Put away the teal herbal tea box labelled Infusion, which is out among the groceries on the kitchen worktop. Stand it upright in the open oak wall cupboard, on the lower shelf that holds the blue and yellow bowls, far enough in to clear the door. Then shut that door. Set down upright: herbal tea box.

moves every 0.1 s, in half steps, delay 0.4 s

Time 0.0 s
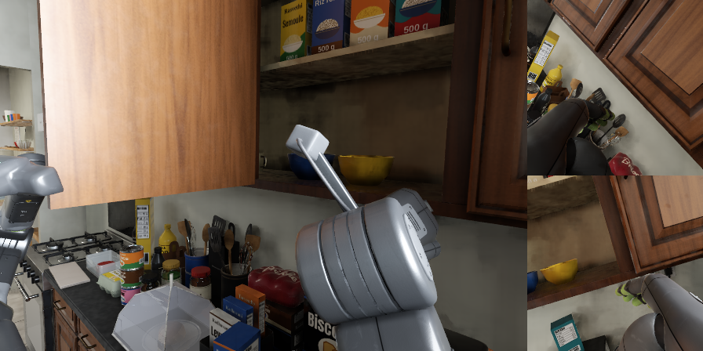C505 R535524352491543590588462528096t515488623i521606624m504606625r487607622l472604602e534584270 L421524444591527531532501405096t515512623i521394624m504394625r487393622l472396602e337562441

hold
E493510
E474535
E448568
E425599
E411618
E409620
E422603
E446571
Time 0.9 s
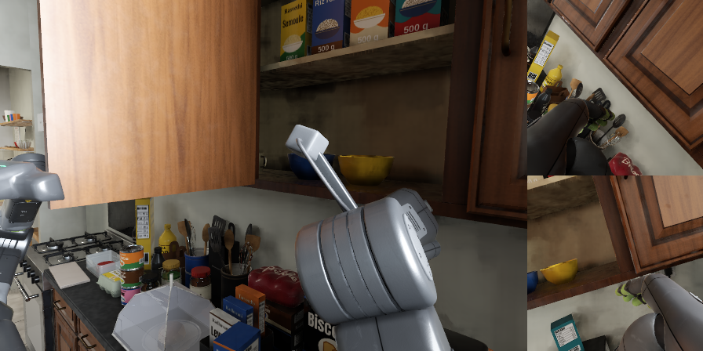C505 R535524352491543590588462528096t515488623i521606624m504606625r487607622l472604602e534584270 L421524444591527531532501405096t515512623i521394624m504394625r487393622l472396602e337562441

hold
hold
hold
hold
hold
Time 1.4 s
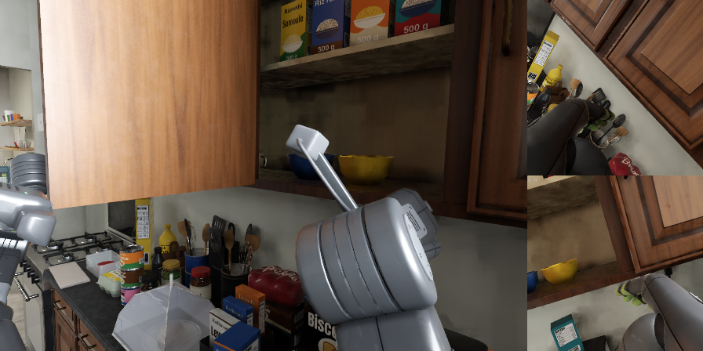C505 R535524352491543590588462528096t515488623i521606624m504606625r487607622l472604602e534584270 L421524444591527531532501405096t515512623i521394624m504394625r487393622l472396602e337562441

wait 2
Rt500499499i500502499
Rt500492497i500509496m500505498r500503499
Rt498485492i500517490m500512493r500509495l499505497
Rt499480487i500522484m500520486r500516490l499511492
Rt500483487i500518486m500515488r500517488l498518484
Rt500490491i500510490m500510491l499514487
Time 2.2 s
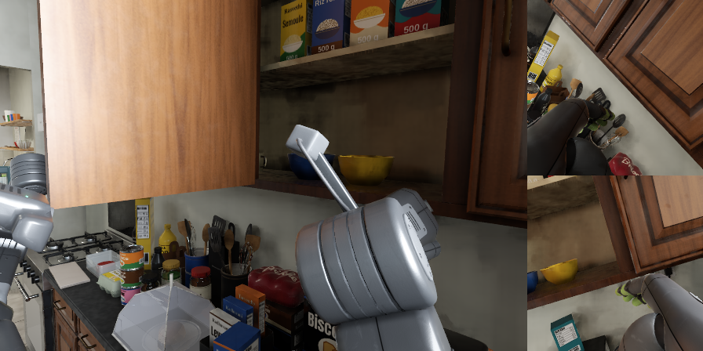C505 R535524352491543590588462528096t515488623i521606624m504606625r487607622l472604602e534584270 L421524444591527531532501405096t515512623i521394624m504394625r487393622l472396602e337562441

Rt501496495i500505495m500507495r500507493
Rr500506495l499504495
Rt501501500i500498501m500501500r500502498l500501499
R500504510503500505500t500504504i500493505m500494504r500496504l501497504
R501510521509502517500i500494505m500494505
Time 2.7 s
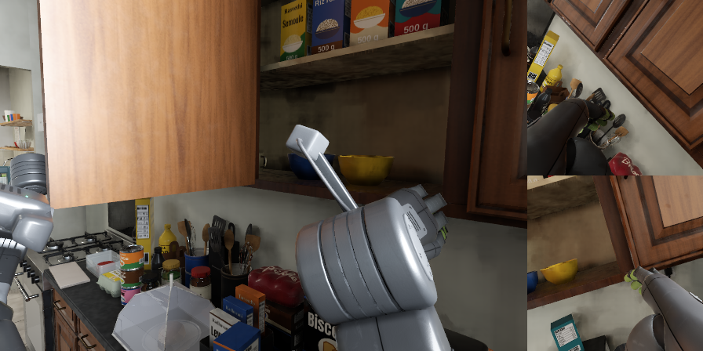C505 R535524352491543590588462528096t514465608i521629608m504627611r487626609l470622588e534584270 L421524444591527531532501405096t515512623i521394624m504394625r487393622l472396602e337562441

R503520541518504532500t500504504i500495504m500495504r500495504
R504528557525506543500t500503503i500498502 L500498503
R504538569530506552500t500502501
R501540575532506556500t500508504i500495502m500497501
R502542578535506559500t500501500i500499500m500499500
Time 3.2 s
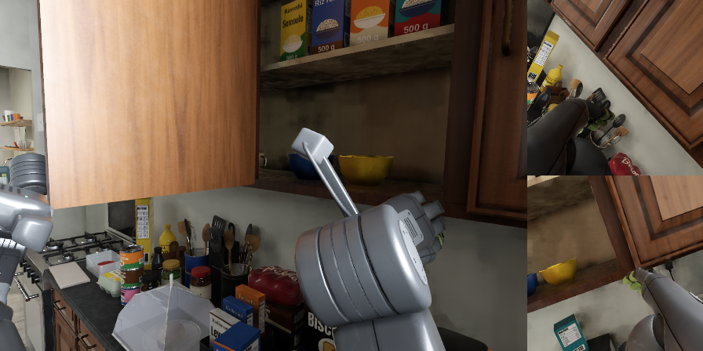C505 R535525355488539591591468525096t515467610i521624612m504625613r487625610l471620589e534585271 L421524444591527531532501405096t515512623i521394624m504394625r487393622l472396602e337562441

R502542578534508560500t500504503i500497502m500498501
R500542577534508560500t500508505i500495503m500497501
R499542578534508560500t500511506i500493504m500496502e502554588
R499540578534508560500t500496498i500502499m500501500e494558595
R498540580534508560500t500491495i500507497m500504499e487558597
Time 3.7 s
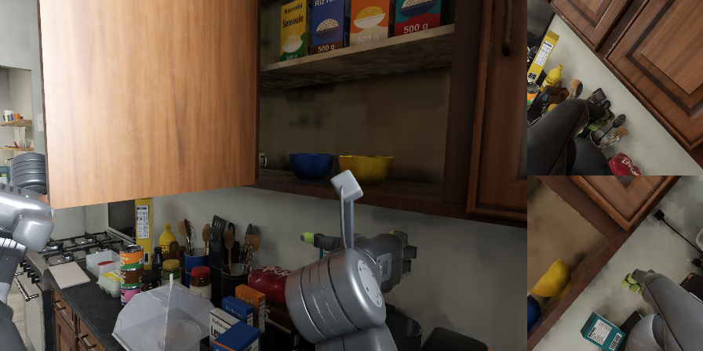C505 R536534374483505598598509517096t515473614i521620614m504622615r487624611l471620590e536593279 L421524444591527531532501405096t515512623i521394624m504394625r487393622l472396602e337562441

R497540577535508559500e477558597
R496542579535508559500i500503498m500502499e467560599
R497538577535506559500e457556599
R496536579534506560500
R496536576532508559500
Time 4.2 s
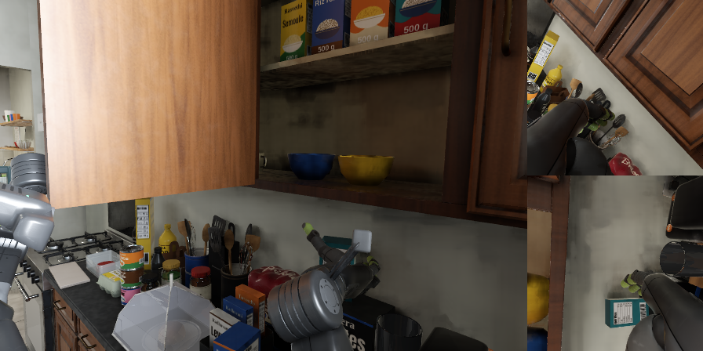C505 R536544394497469595582554520096t515473614i521621614m504622615r487624611l471620590e536607301 L421524444591527531532501405096t515512623i521394624m504394625r487393622l472396602e337561441

R496534573530508555500e462522564
R494530569530506552500e513466506
R495526565530506549500e556406465
R498528560529506551500e564368459
R503530561527506552500e548352472
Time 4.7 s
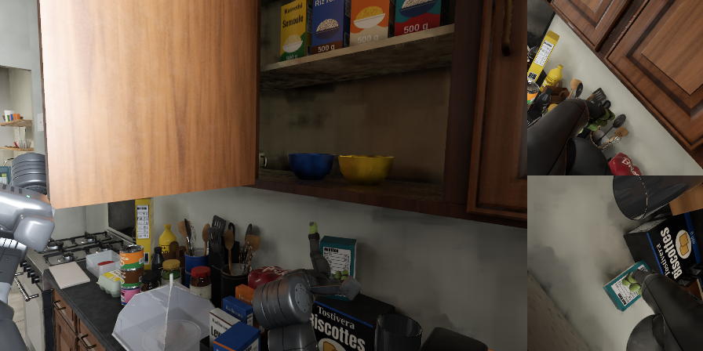C505 R536553414525448582547580536096t515471613i521622613m504623614r487624611l471620590e524621326 L421524445591527531532501405096t515512623i521394624m504394625r487393622l472396602e337562441

R503530564527506552500e524356496
R503530567529506554500e502372520
R502532571531506558500e486398537
R501530572532506559500e473432553
R500528577534506563500e465456564
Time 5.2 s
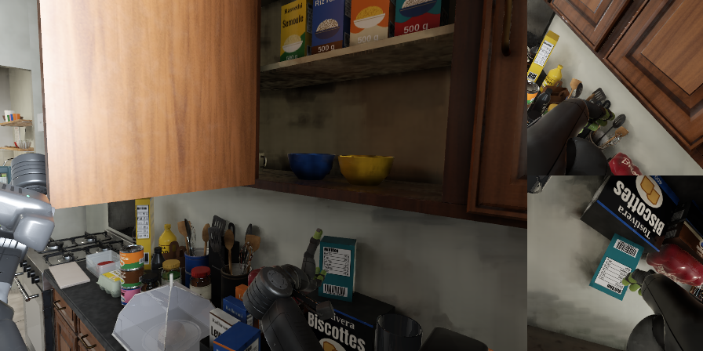C505 R535560430550446567515582554096t515471613i521622613m504623614r487624611l471620590e532599324 L421524444591527531532501405096t515512623i521394624m504394625r487393622l472396602e337562441

R500530577533506562500e462480564
R501528575533506562500e459494564
R501528575535506561500e455506566
R501526572534506560500e453512562
R501526570532506559500e450516560
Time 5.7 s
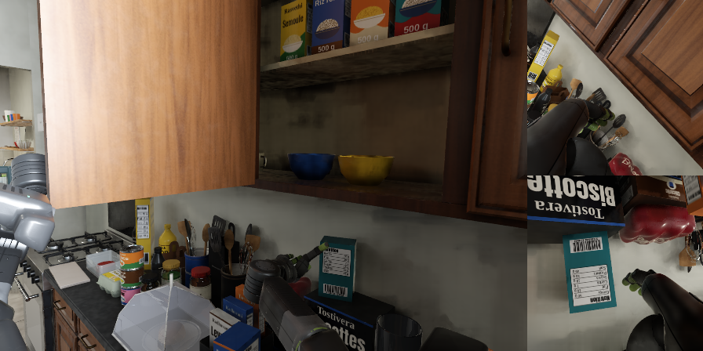C505 R536569449578462550482563576096t515471613i521622613m504623614r487624611l471620590e528577336 L421524445591527531532501405096t515512623i521394624m504394625r487393622l472396602e337562441

R502524565530506555500e447518557
R502518552526504544500e454514545
R504514537518502532500
R503506518511502519500
R503500505
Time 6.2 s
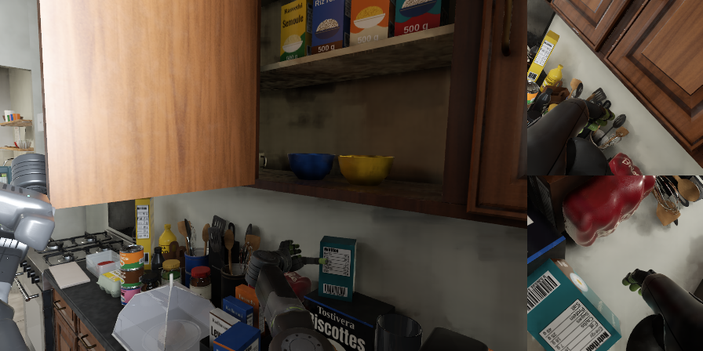C505 R536578469592496538463523590096t515471613i521622613m504623614r487624611l471620590e516579353 L421524445591527531532501405096t515512623i521394624m504394625r487393622l472396602e337561441

hold
hold
hold
hold
hold
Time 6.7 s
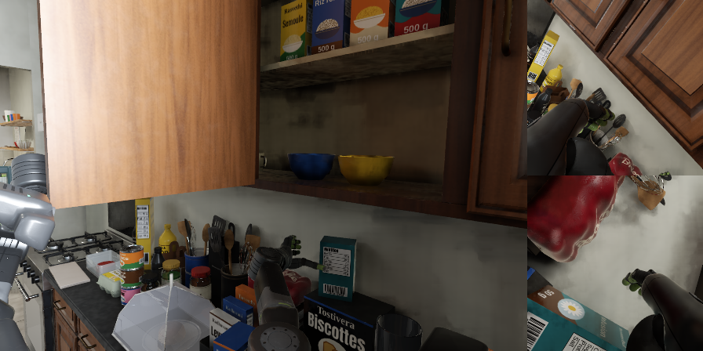C505 R536582478592514536463500593096t515471613i521622613m504623614r487624611l471620590e508581360 L421524445591527531532501405096t515512623i521394624m504394625r487393622l472396602e338561441

R499496494502500501500
R501494493
hold
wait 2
R516502500t500502501i500498502m500498502r500498502l501498502
R533510503500502500500t500504502i500498501m500499501
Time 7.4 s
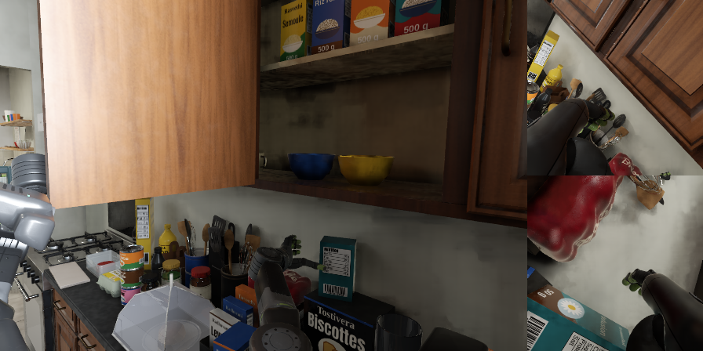C505 R536582477592514536463500593096t515471613i521622613m504623614r487624611l471620590e508581360 L421524445591527531532501405096t515512623i521394624m504394625r487393622l472396602e338561441

R552518505500504500500t500502501i500498501m500498501
R561520510500504500500t500504502i500497501m500498500
R564518510t500499500i500500501m500499501
R553510507t500501501i500499501m500499501
R543504501t500506503i500497502m500497501
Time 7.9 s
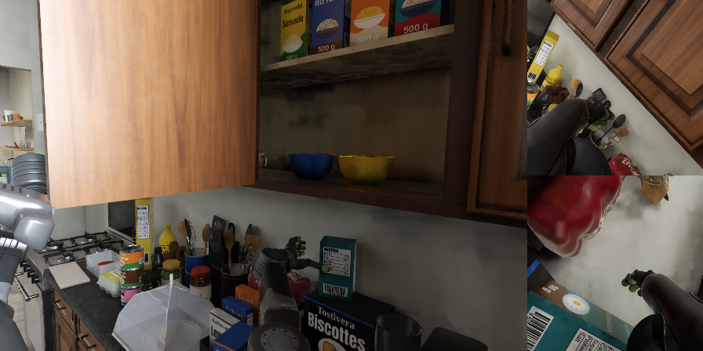C505 R541583478592514536464500593096t515473614i521621614m504622616r487622612l472618592e507581361 L421524445591527531532501405096t515512623i521394624m504394625r487393622l472396602e338561441

R532500498t500499499i500501500m500500499
R520500498m500501499
Ri500502499m500502500
hold
hold
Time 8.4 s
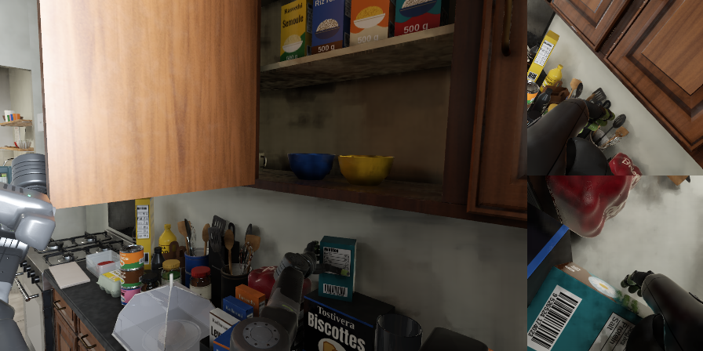C505 R554587481593514534466500594096t515475616i521619616m504620617r487622613l472618592e500582366 L421524445591527531532501405096t515512623i521394624m504394625r487393622l472396602e338561441

hold
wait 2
R499498494
hold
R499498494
hold
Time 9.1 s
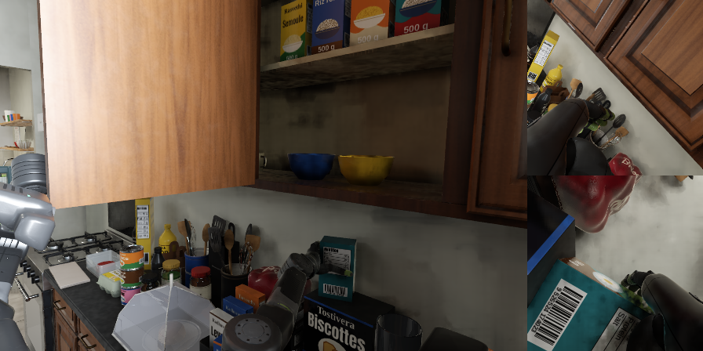C505 R556587481593514534465500594096t515473614i521620615m504621616r487622613l472618592e497582368 L421524445591527531532501405096t515512623i521394624m504394625r487393622l472396602e338561441

hold
Rt500503502i500496502m500497502r500496502l500498502
Rt500508505i500491506m500491506r500491506l500493506
Rt500512507i500488508m500488508r500488508l500489509
Ri500489507m500488507r500488507l500489508
Rt500506504i500487505m500487504r500487504l500490506
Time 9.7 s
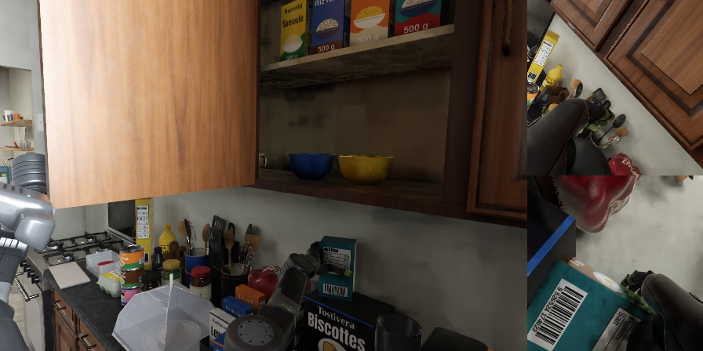C505 R556587481593514534465500594096t515473614i521620615m504621616r487622613l472618592e498582367 L421524445591527531532501405096t515512623i521394624m504394625r487393622l472396602e338561441

Rt500503502i500486503m500487501r500487501l501490506
Rt500505502i500501500m500488500r500488500
Rt500510503m500488500r500488500
Rt500501500m500488500r500487500l500495502
Rm500488500r500488500l500501500
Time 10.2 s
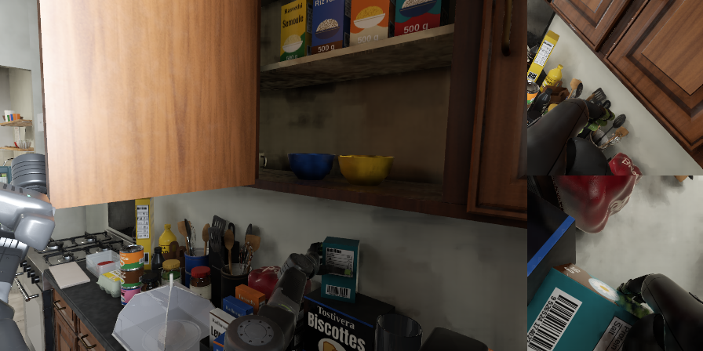C505 R556587481593514534465500594096t515485621i521606624m504606625r488606621l472604602e498582367 L421524445591527531532501405096t515512623i521394624m504394625r487393622l472396602e338561441

Rt500507502i500498501m500502500r500504500l500499500
Rt500515504i500495502m500504500l500501500
Rt500521504i500492503m500503500l500499500
Rt500512502i500496501m500501500
Rt500504500r500499500l500501500
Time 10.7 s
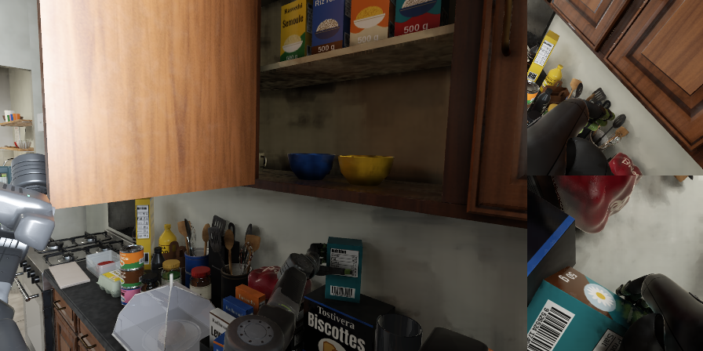C505 R556587481593514534465500594093t515488623i521606624m504586625r487586621l473595607e498582367 L421524445591527531532501405096t515512623i521394624m504394625r487393622l472396602e338561441

Rt500502500i500499501m500499500l499497502
Rt500505500i500498501m500497500l500497501
Rt500507500i500497501r500498500l500502499
Rt500508500i500496501l500499500
Rt500509500i500496501m500498499r500498500
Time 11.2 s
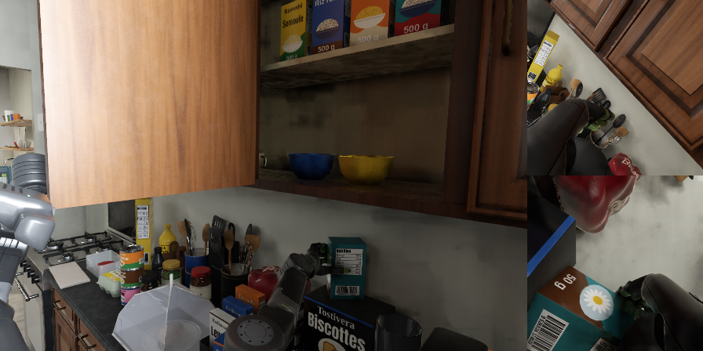C505 R556587481593514534466500594079t515501626i521600626m504590625r487594621l473596606e498582367 L421524445591527531532501405096t515512623i521394624m504394625r487393622l472396602e338561441

R497486495t500510500i500495501m500497499r500498500l500496502
R491466493t500512500i500494501m500495499r500498500
R485452483t500513500i500494501m500495500r500498500
R481452467t499513500m500494500r500498500l501500500
R478454454501498498500t499514500r500498500l501499500e570484444
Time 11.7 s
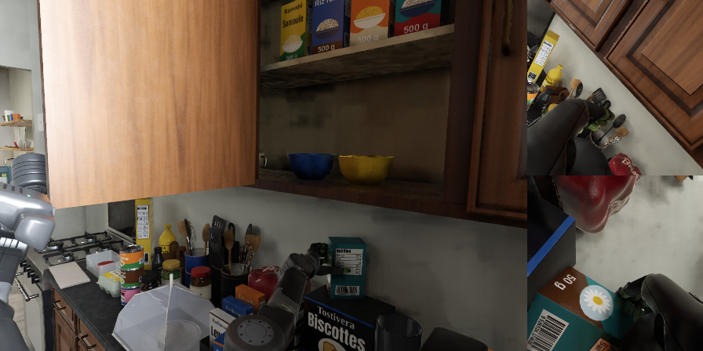C505 R556587481593514534465500594077t515502625i521599626m504589625r488592622l472595607e498582367 L421524445591527531532501405096t515512623i521394624m504394625r487393622l472396602e338561441

R476462440500496497500r500498500e574486433
R473472425500494497500t498514500r500498500l500501500e575494425
R468474411501492496500r500498500l500496502e576498414
R464478400501492496500e568510411
R463476392501492496500e558518414
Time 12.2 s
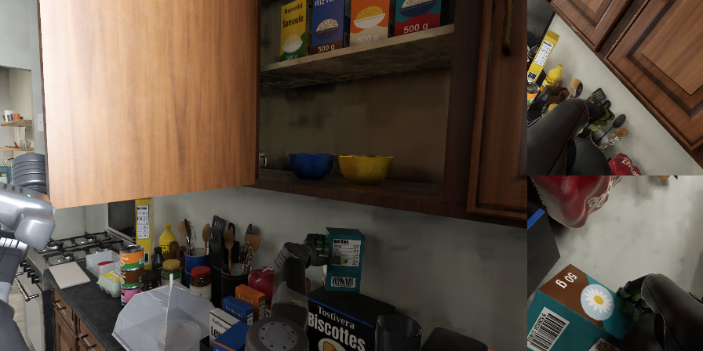C505 R552578476593513535465500594074t516503625i521597627m504588625r488589621l473594607e509579359 L421524445591527531532501405096t515512623i521394624m504394625r487393622l472396602e338561441

R463476389498492496500r500498500l501501500e549526416
R463474386499492494500e542524416
R462474388499492494500
R462472388501492496500l500499500
R462472388500492497500e525492407
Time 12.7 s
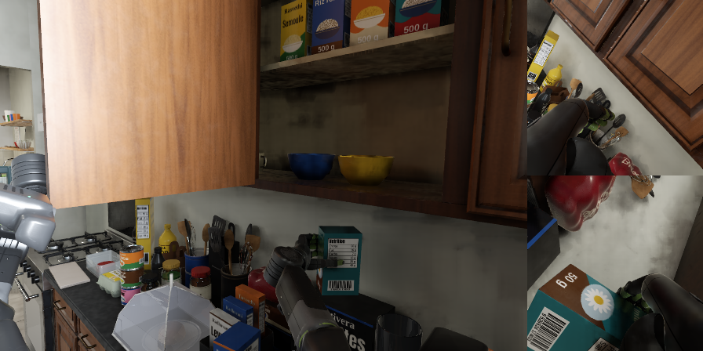C505 R544572454591510541459501591074t516503625i520596627m504587625r488588621l472593608e527580337 L421524445591527531531501405096t515512623i521394624m504394625r487393622l472396602e337562441

R463472386500492497500e519484405
R466464389500492497500t497515500l500499501e512478408
R471456392500492497500e507478408
R480438400500492497500e499468415
R490426410498492499500l500501499e494462421
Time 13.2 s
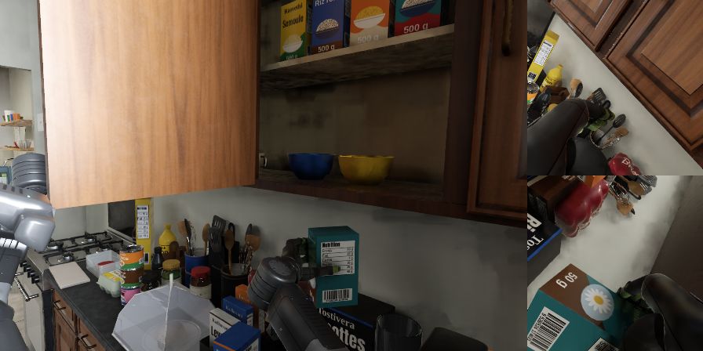C505 R535566428588506548452503588074t516503625i520596627m504587625r487588622l473593608e536583315 L421524445591527531531501405096t515512623i521394624m504394625r487393622l472396602e337562441

R499410420498492503500l500497501
R509400433498492503500
R520392449498494506500
R527390463498494506500e489456488
R530388472498494506500
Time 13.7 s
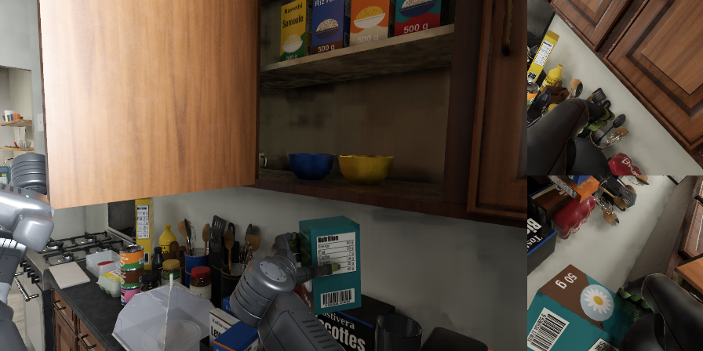C505 R527552399584504555445505584073t515503625i520596627m504587625r487588622l473593608e538576292 L421524444591527531532501405096t515512623i521394624m504394625r487393622l472396602e337562441

R533384475498496506500
R533386475498496506500
R531388476498496506500
R530394478498496506500
R526404480499496504500
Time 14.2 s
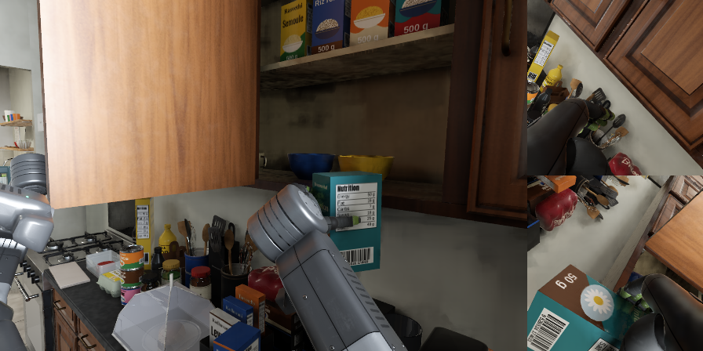C505 R532525386580508560440504580073t515503625i520596627m504587625r487588622l472593608e535565285 L421524444591527531532501405096t515512623i521394624m504394625r487393622l472396602e337562441

R521426483500498503500t497515500i501497500l500499501
R516448487499500502500
R509472492
Rl500501500
hold
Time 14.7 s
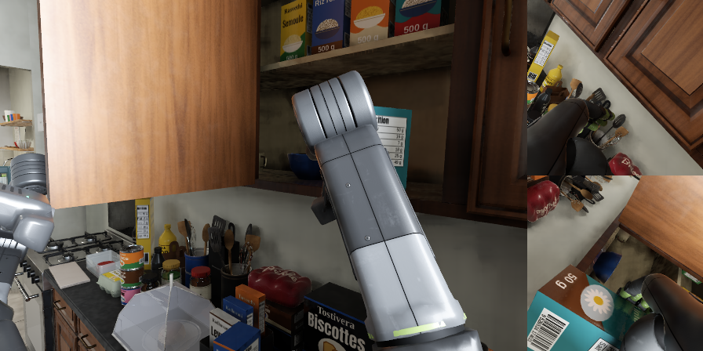C505 R540498381577514563436503577073t515503625i520596627m504587625r487588622l472593608e531552293 L421524444591527531532501405096t515512623i521394624m504394625r487393622l472396602e337562441

Rm500494500
Rt499515500l501502499
R500498500l500503499
R503498502
R516500512504496498500l500501500
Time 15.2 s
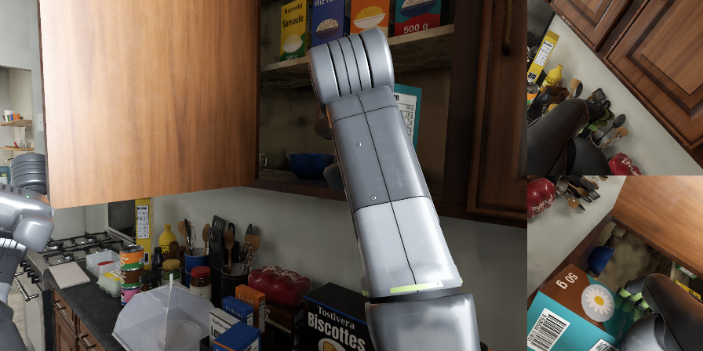C505 R542491379576515563436503577072t514504625i521595626m504587625r487588621l472594607e529547296 L421524444591527531532501405096t515512623i521394624m504394625r487393622l472396602e337562441

R530502526505492497500
R549504544504490495500
R561506559504490495500
R565508567504494495500i499498500l500501499
R563506568
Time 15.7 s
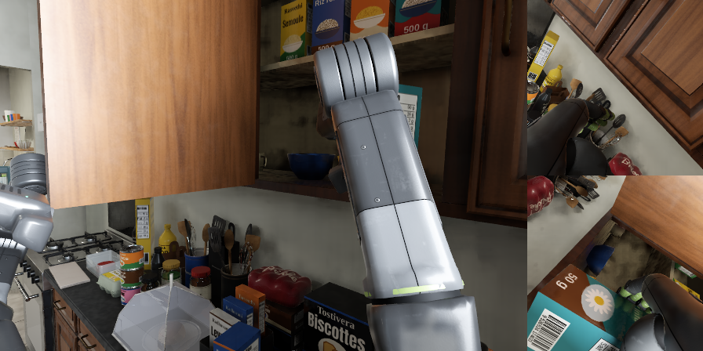C505 R544491381575514564435502576072t514504625i521595626m504588626r487589621l473597606e529548296 L421524444591527531532501405096t515512623i521394624m504394625r487393622l472396602e337562441

R562504567t500514499l500502499
R559504564t500514500l500492504
R555506559t500514500m501492500l499508496
R549508551t500515500i500496501m501492499l500505497
R532512531t499515500r501497500l500499500
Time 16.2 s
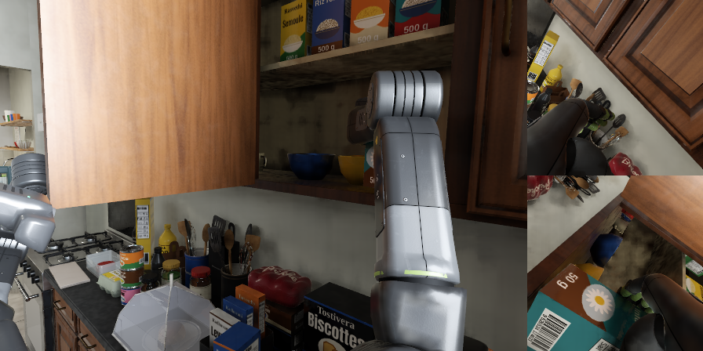C505 R559493397572510569431502572072t514504625i520595626m504588626r487589621l473597605e529549307 L421524444591527531532501405096t515512623i521394624m504394625r487393622l472396602e337562441

R516518512m500492499l500498501
R506512499i500497500l499498501
R501504496l500498501
Rl500498501
hold
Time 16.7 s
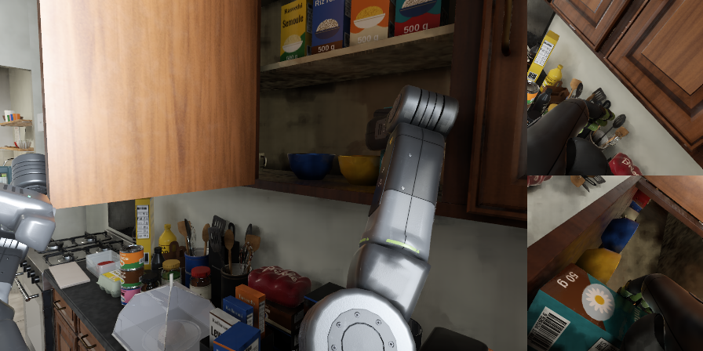C505 R571496411572510569431502572072t515504625i520595626m504587626r488588621l473596607e523545321 L421524445591527531532501405096t515512623i521394624m504394625r487393622l472396602e337562441

hold
R500498497t500508500i500499500m500496500r500499500 L502496497500502500500t500495501i500505501m500506500r500506500l500504502
Rt501500500i500501500m500500501r500500501l500499500 L505494494500504500500t500489501i500511501m500511500r500511500l500508504
Rt500499500m500501500r500501500l500501500 L506492492501508498500t500489501i500512501m500512500r500512500l500508504
R500496497t500499500i500502500m500502500r500502500l500502499 L507492491501508498500t500488500i500512500m500512500r500512500
Rt500499500i500502500m500503499r500503499 L509490489500510497500t500488500i500511500m500512500r500512500l501506503
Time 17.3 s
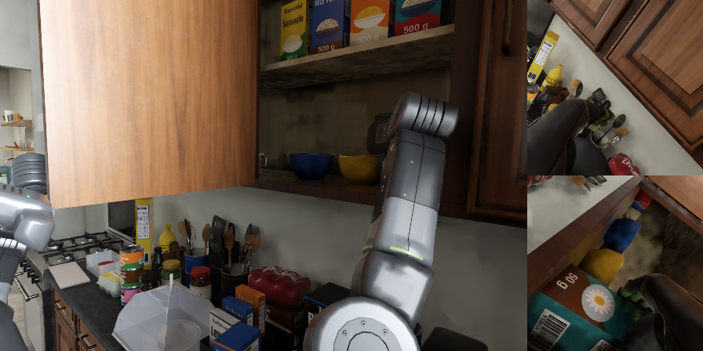C505 R571498411572510568431502572071t514504625i520594626m504587626r488588621l473595607e524547321 L421524445591527531532501405096t515512623i521394624m504394625r487393622l472396602e337562441

Rt500498500i500503500r500504500l500503499 L510488487498512499500t500488500i500511500m500512500r500512500l501510503
R500496497t500491500i500509499m500512500r500513500l499509496 L511486486498512499500t500487500i500511500m500512500r500512500l500514502
R497494495t500489499m500513500r500512500 L513486487500514497500t500489500i500512500m500512500r500512500l500515501
R485496483t500492499 L515486484500516497500t500490500i500512500m500512500r500512500l500511500
R472498470i501500500r500503500 L515484484501516498500t500491500i500513500m500512500r500512500l500511500
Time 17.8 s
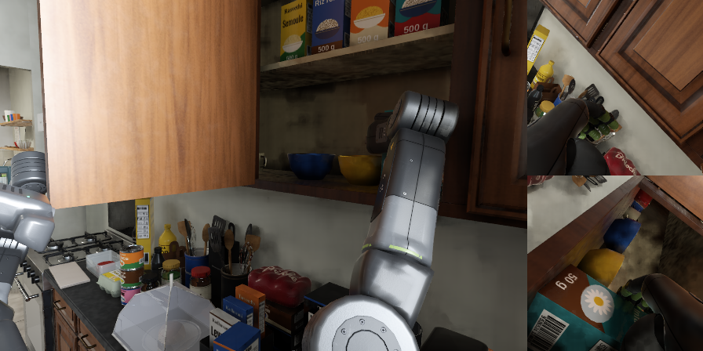C505 R571497411572510568431502572077t515501625i520596626m504590626r488591621l473594607e524546321 L423522443594525524525501403066t515494624i521413626m504413625r488412622l472406608e338562441

R455500451 L517482482501518498500t500491500i500513500m500512500r500512500l500512500
R440498434 L518482481501520496500t500490500i500506500m500505500r500505500l500511500
R429496423 L518480481501520496500t500491500i500505500m500505500r500505500l500505500
R425502420e518518422 L518480481500520497500t501492498i500506498m500503499l500503500
R428522427499500502500e515522420 L517482482500520497500t500499500i500502500m500502500
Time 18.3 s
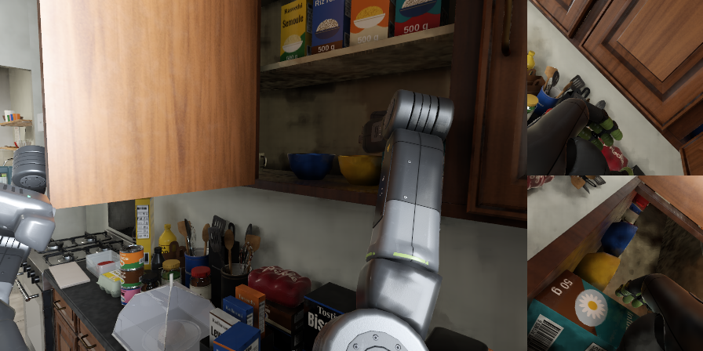C505 R568497407572510568431502573096t514490624i521604625m504603625r488604622l472602604e526548318 L427519439596524511512500401031t515478624i521432626m504431625r488431622l472427609e339562441

R432546438499504504500 L518482484498520496500t500497499i500502499m500501499
R449572462498506506500 L518482484500520497500t501488497i500505499m500503499
R466592485496508505500 L520482485500518497500t499500500i500499500m500501500
R482606503496508505500 L518486487500518497500t500494498i500503499m500502499
R487608510498508506500 L517486488500516497500t499507502i500496501m500499501
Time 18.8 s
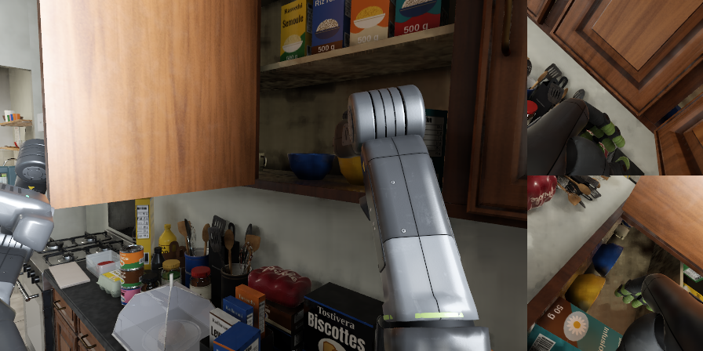C505 R550500388573510568432502573096t514490624i521604625m504603625r488604622l472602604e532554299 L432514434597522494494500400014t516468624i521440625m504438625r488438622l472436609e340562442

R488606511498508506500 L514486488500514497500i500497501
R487606513496508505500 L513486487500514497500
R487606513496510505500 L510488490500512497500
R487604510496510505500e500532477 L509490492500510497500e504498501
R487598510498508506500e501528480 L508492493501508498500e500498500
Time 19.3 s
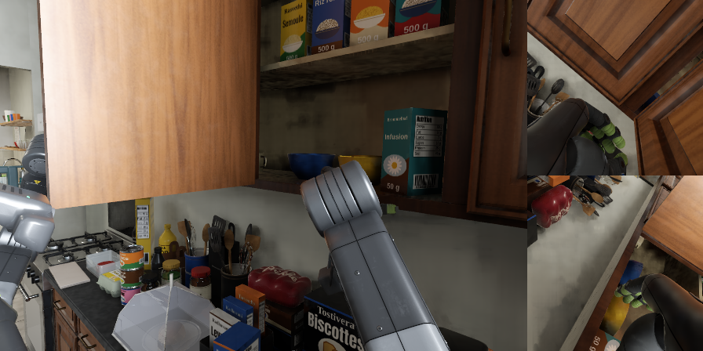C505 R543525386577514562437500578096t514490624i521604625m504603625r488604622l472602604e535567285 L437510430596519478478500402008t515464623i521441625m504439625r488438622l472436609e343562444

R490588510498506506500e499524489 L508492493500508500500
R492566507498506503500 L507494495498506499500
R496544505 L504496495
R498522503499502502500 L502498497500502500500
L500498497
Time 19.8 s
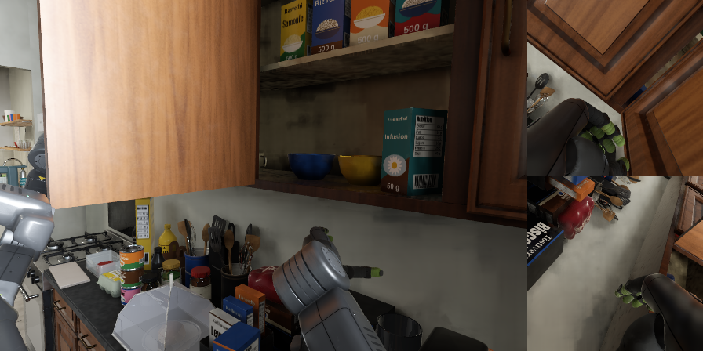C505 R540552389581519555444500583096t514490624i521604625m504603625r488604622l472602604e536576279 L439508427594518469469500405014t515468624i521439625m504439625r488438622l472436609e345562444

hold
hold
hold
hold
hold
R500500503
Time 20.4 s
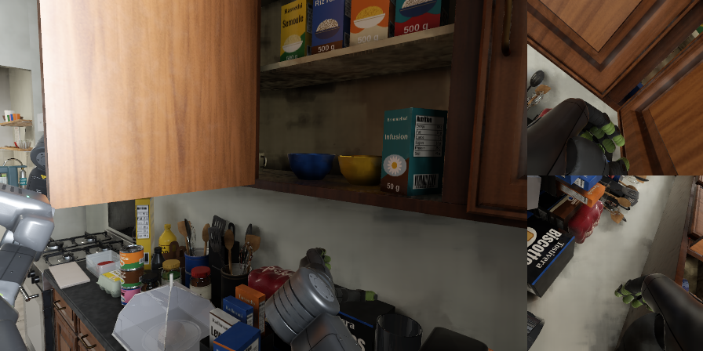C505 R539561390582521553446500584096t514490624i521604625m504603625r488604622l472602604e536580278 L440507427593517467466500406014t515468624i521439625m504439625r488438622l472436609e346561445

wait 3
L514498486
L530498472
L542498460
L549498455500498500500
L549498455500496500500
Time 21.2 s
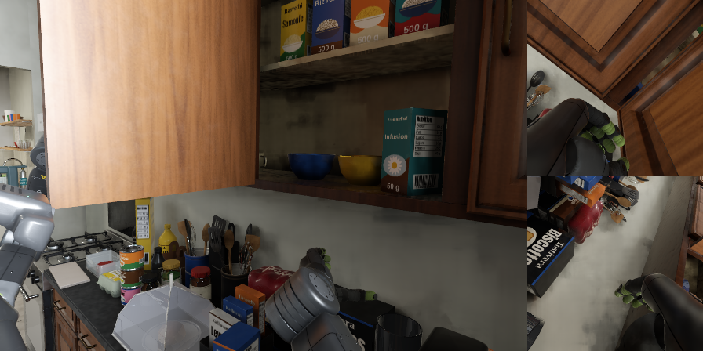C505 R539561390582521553446500584096t514490624i521604625m504603625r488604622l472602604e536580279 L440507427593517467466500406014t515468624i521439625m504439625r488438622l472436609e346561445

L548498456500492500500
L561500449500488500500
L579500443500484500500
R501498498 L592500443500482500500e585434470
R501498498 L599498449500482500500t500503501
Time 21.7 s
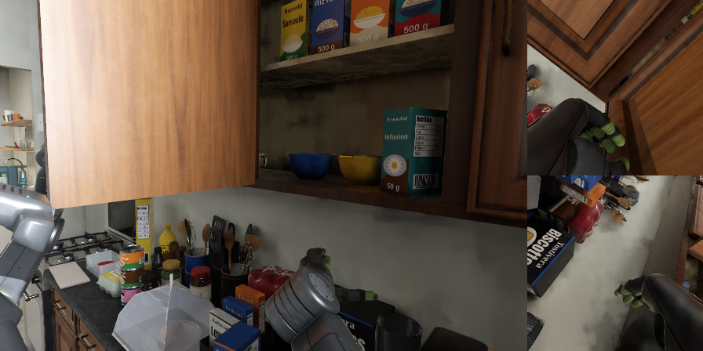C505 R539561390582521553446500584096t514490624i521604625m504603625r488604622l472602604e536580279 L450507418593517468468500405012t514466624i521439626m504439625r488438622l472436609e355555445

L600498462500480500500
L599498472500480500500
L599500482501480498500
L601500491501480498500t500499500
L598498502500480500500
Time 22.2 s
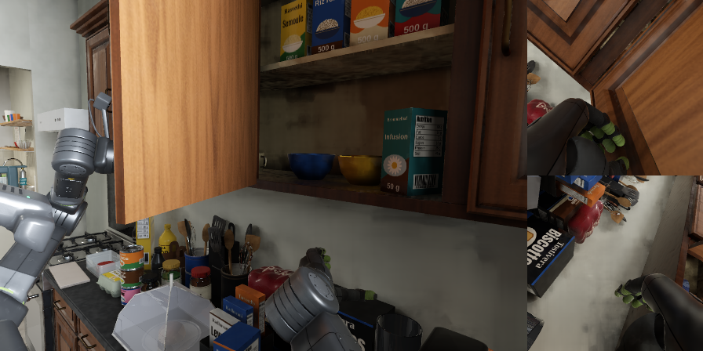C505 R539561390582521553446500584096t514490624i521604625m504603625r488604622l472602604e536580279 L470507405597518481481500402013t515467624i521439626m504439625r488438622l472436609e375540440

L595498509498480499500
L586498517498482499500
L577500523500484500500
L564500525500486500500
L554498525501488498500
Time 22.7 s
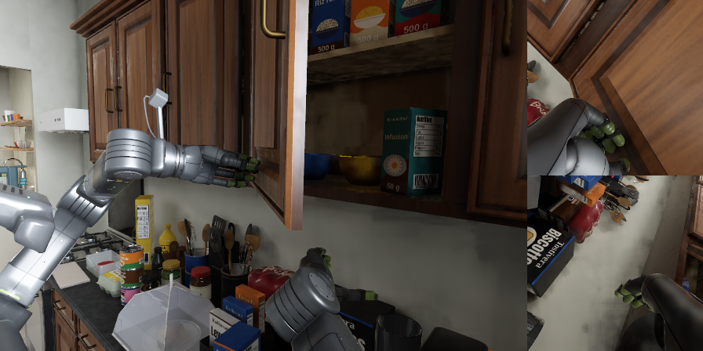C505 R539561390582521553446500584096t514490624i521604625m504603625r488604622l472602604e536580279 L497507402598518498498500400014t515468625i521439626m504439625r488438622l472436609e399531427

L546498526501490498500
L538498523501490498500
L531498522498492499500
L525498520498492499500
L520498516500494500500
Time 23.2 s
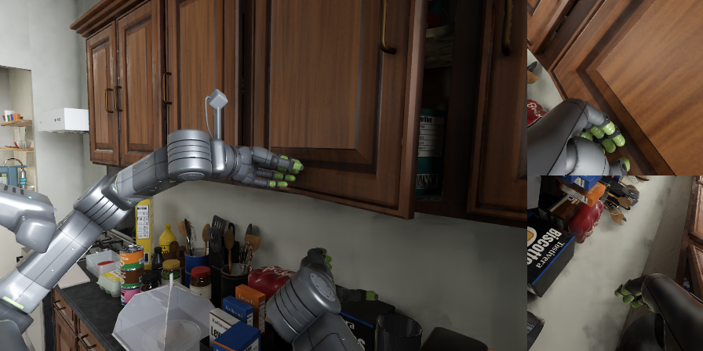C505 R539561390582521553446500584096t514490624i521604625m504603625r488604622l472602604e536580279 L517507408598518512512500401014t515468625i521439626m504439625r488438622l472436609e414531417

L516498515501496498500e512496482
L514498514501496498500e508492481
L510496513500496500500e507492482
Le507496488
L499498502
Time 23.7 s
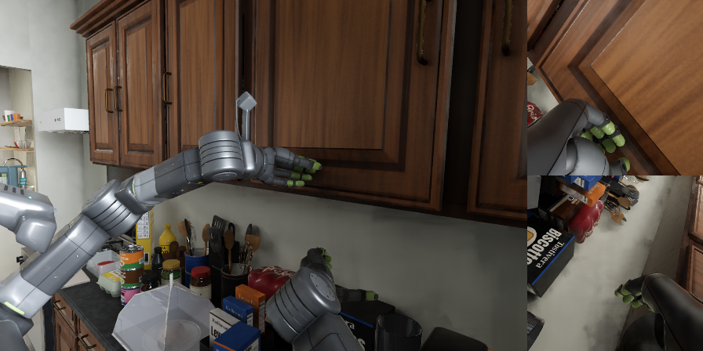C505 R539561390582521553446500584096t514490624i521604625m504603625r488604622l472602604e536580279 L526507414597518519519500402014t515468625i521439626m504439625r488438622l472436609e421532411

hold
hold
L484498495i500498501
L467498484i500497501
L446496472i500499500
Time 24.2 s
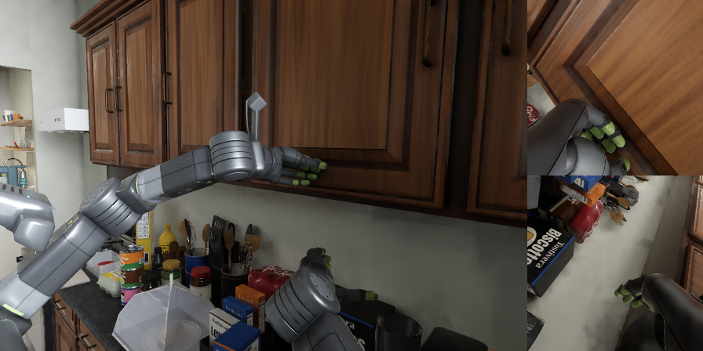C505 R539561390582521553446500584096t514490624i521604625m504603625r488604622l472602604e536580279 L529507416596518521521500402013t515468625i521440625m504439625r488438622l472436609e422531409

L432496464
L429496461
L432498464
L446498472500500500500
L462498480
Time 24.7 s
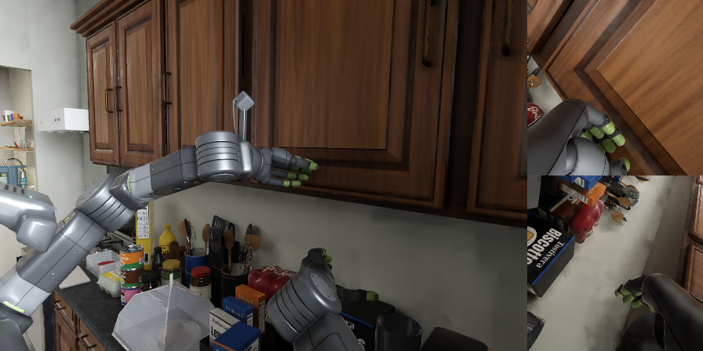C505 R540561390582521553446500584096t514490624i521604625m504603625r488604622l472602604e536580279 L522507412596518521521500402014t515468625i521438626m504439625r488438622l472436609e418529411

L480498489
hold
L497498500
hold
hold
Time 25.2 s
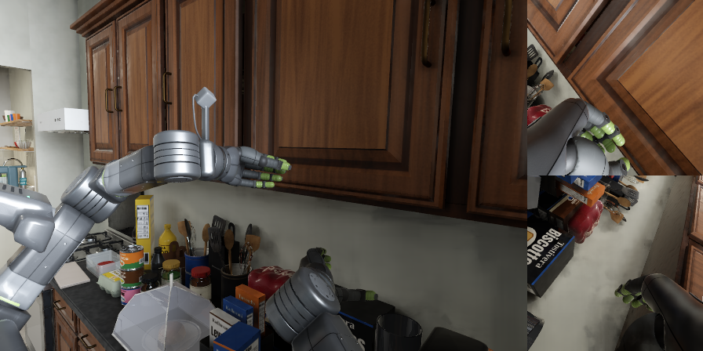C505 R539561390582521553446500584096t514490624i521604625m504603625r488604622l472602604e536580279 L509507405596517521521500402014t515468625i521438626m504439625r488438622l472436609e410525414

hold
hold
L494496501
hold
hold
L494498501
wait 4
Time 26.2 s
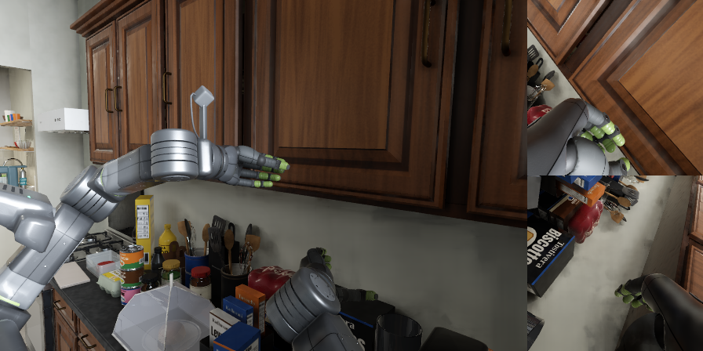C505 R539561390582521553446500584096t514490624i521604625m504603625r488604622l472602604e536580279 L508507405596517521521500402014t515468625i521438626m504439625r488438622l472436609e409525414

hold
hold
hold
hold
hold
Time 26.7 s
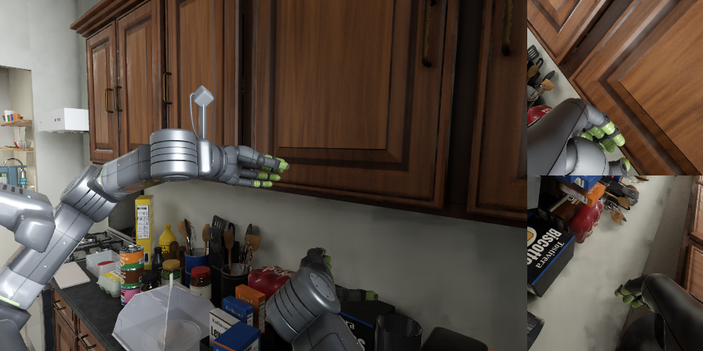C505 R539561390582521553446500584096t514490624i521604625m504603625r488604622l472602604e536580279 L508507405596517521521500402014t515468625i521438626m504439625r488438622l472436609e409525414

hold
hold
hold
hold
hold
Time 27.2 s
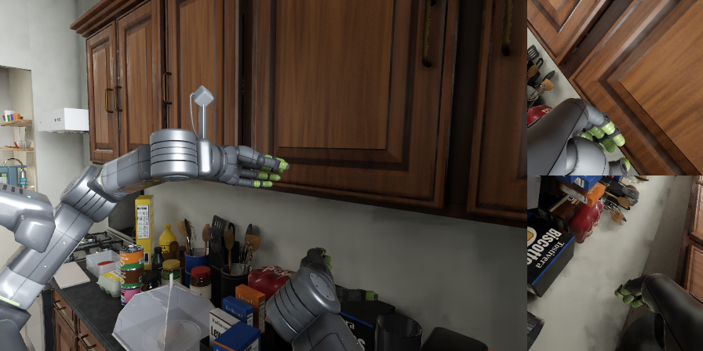C505 R539561390582521553446500584096t514490624i521604625m504603625r488604622l472602604e536580279 L508507405596517521522500402014t515468625i521438626m504439625r488438622l472436609e409525414

done
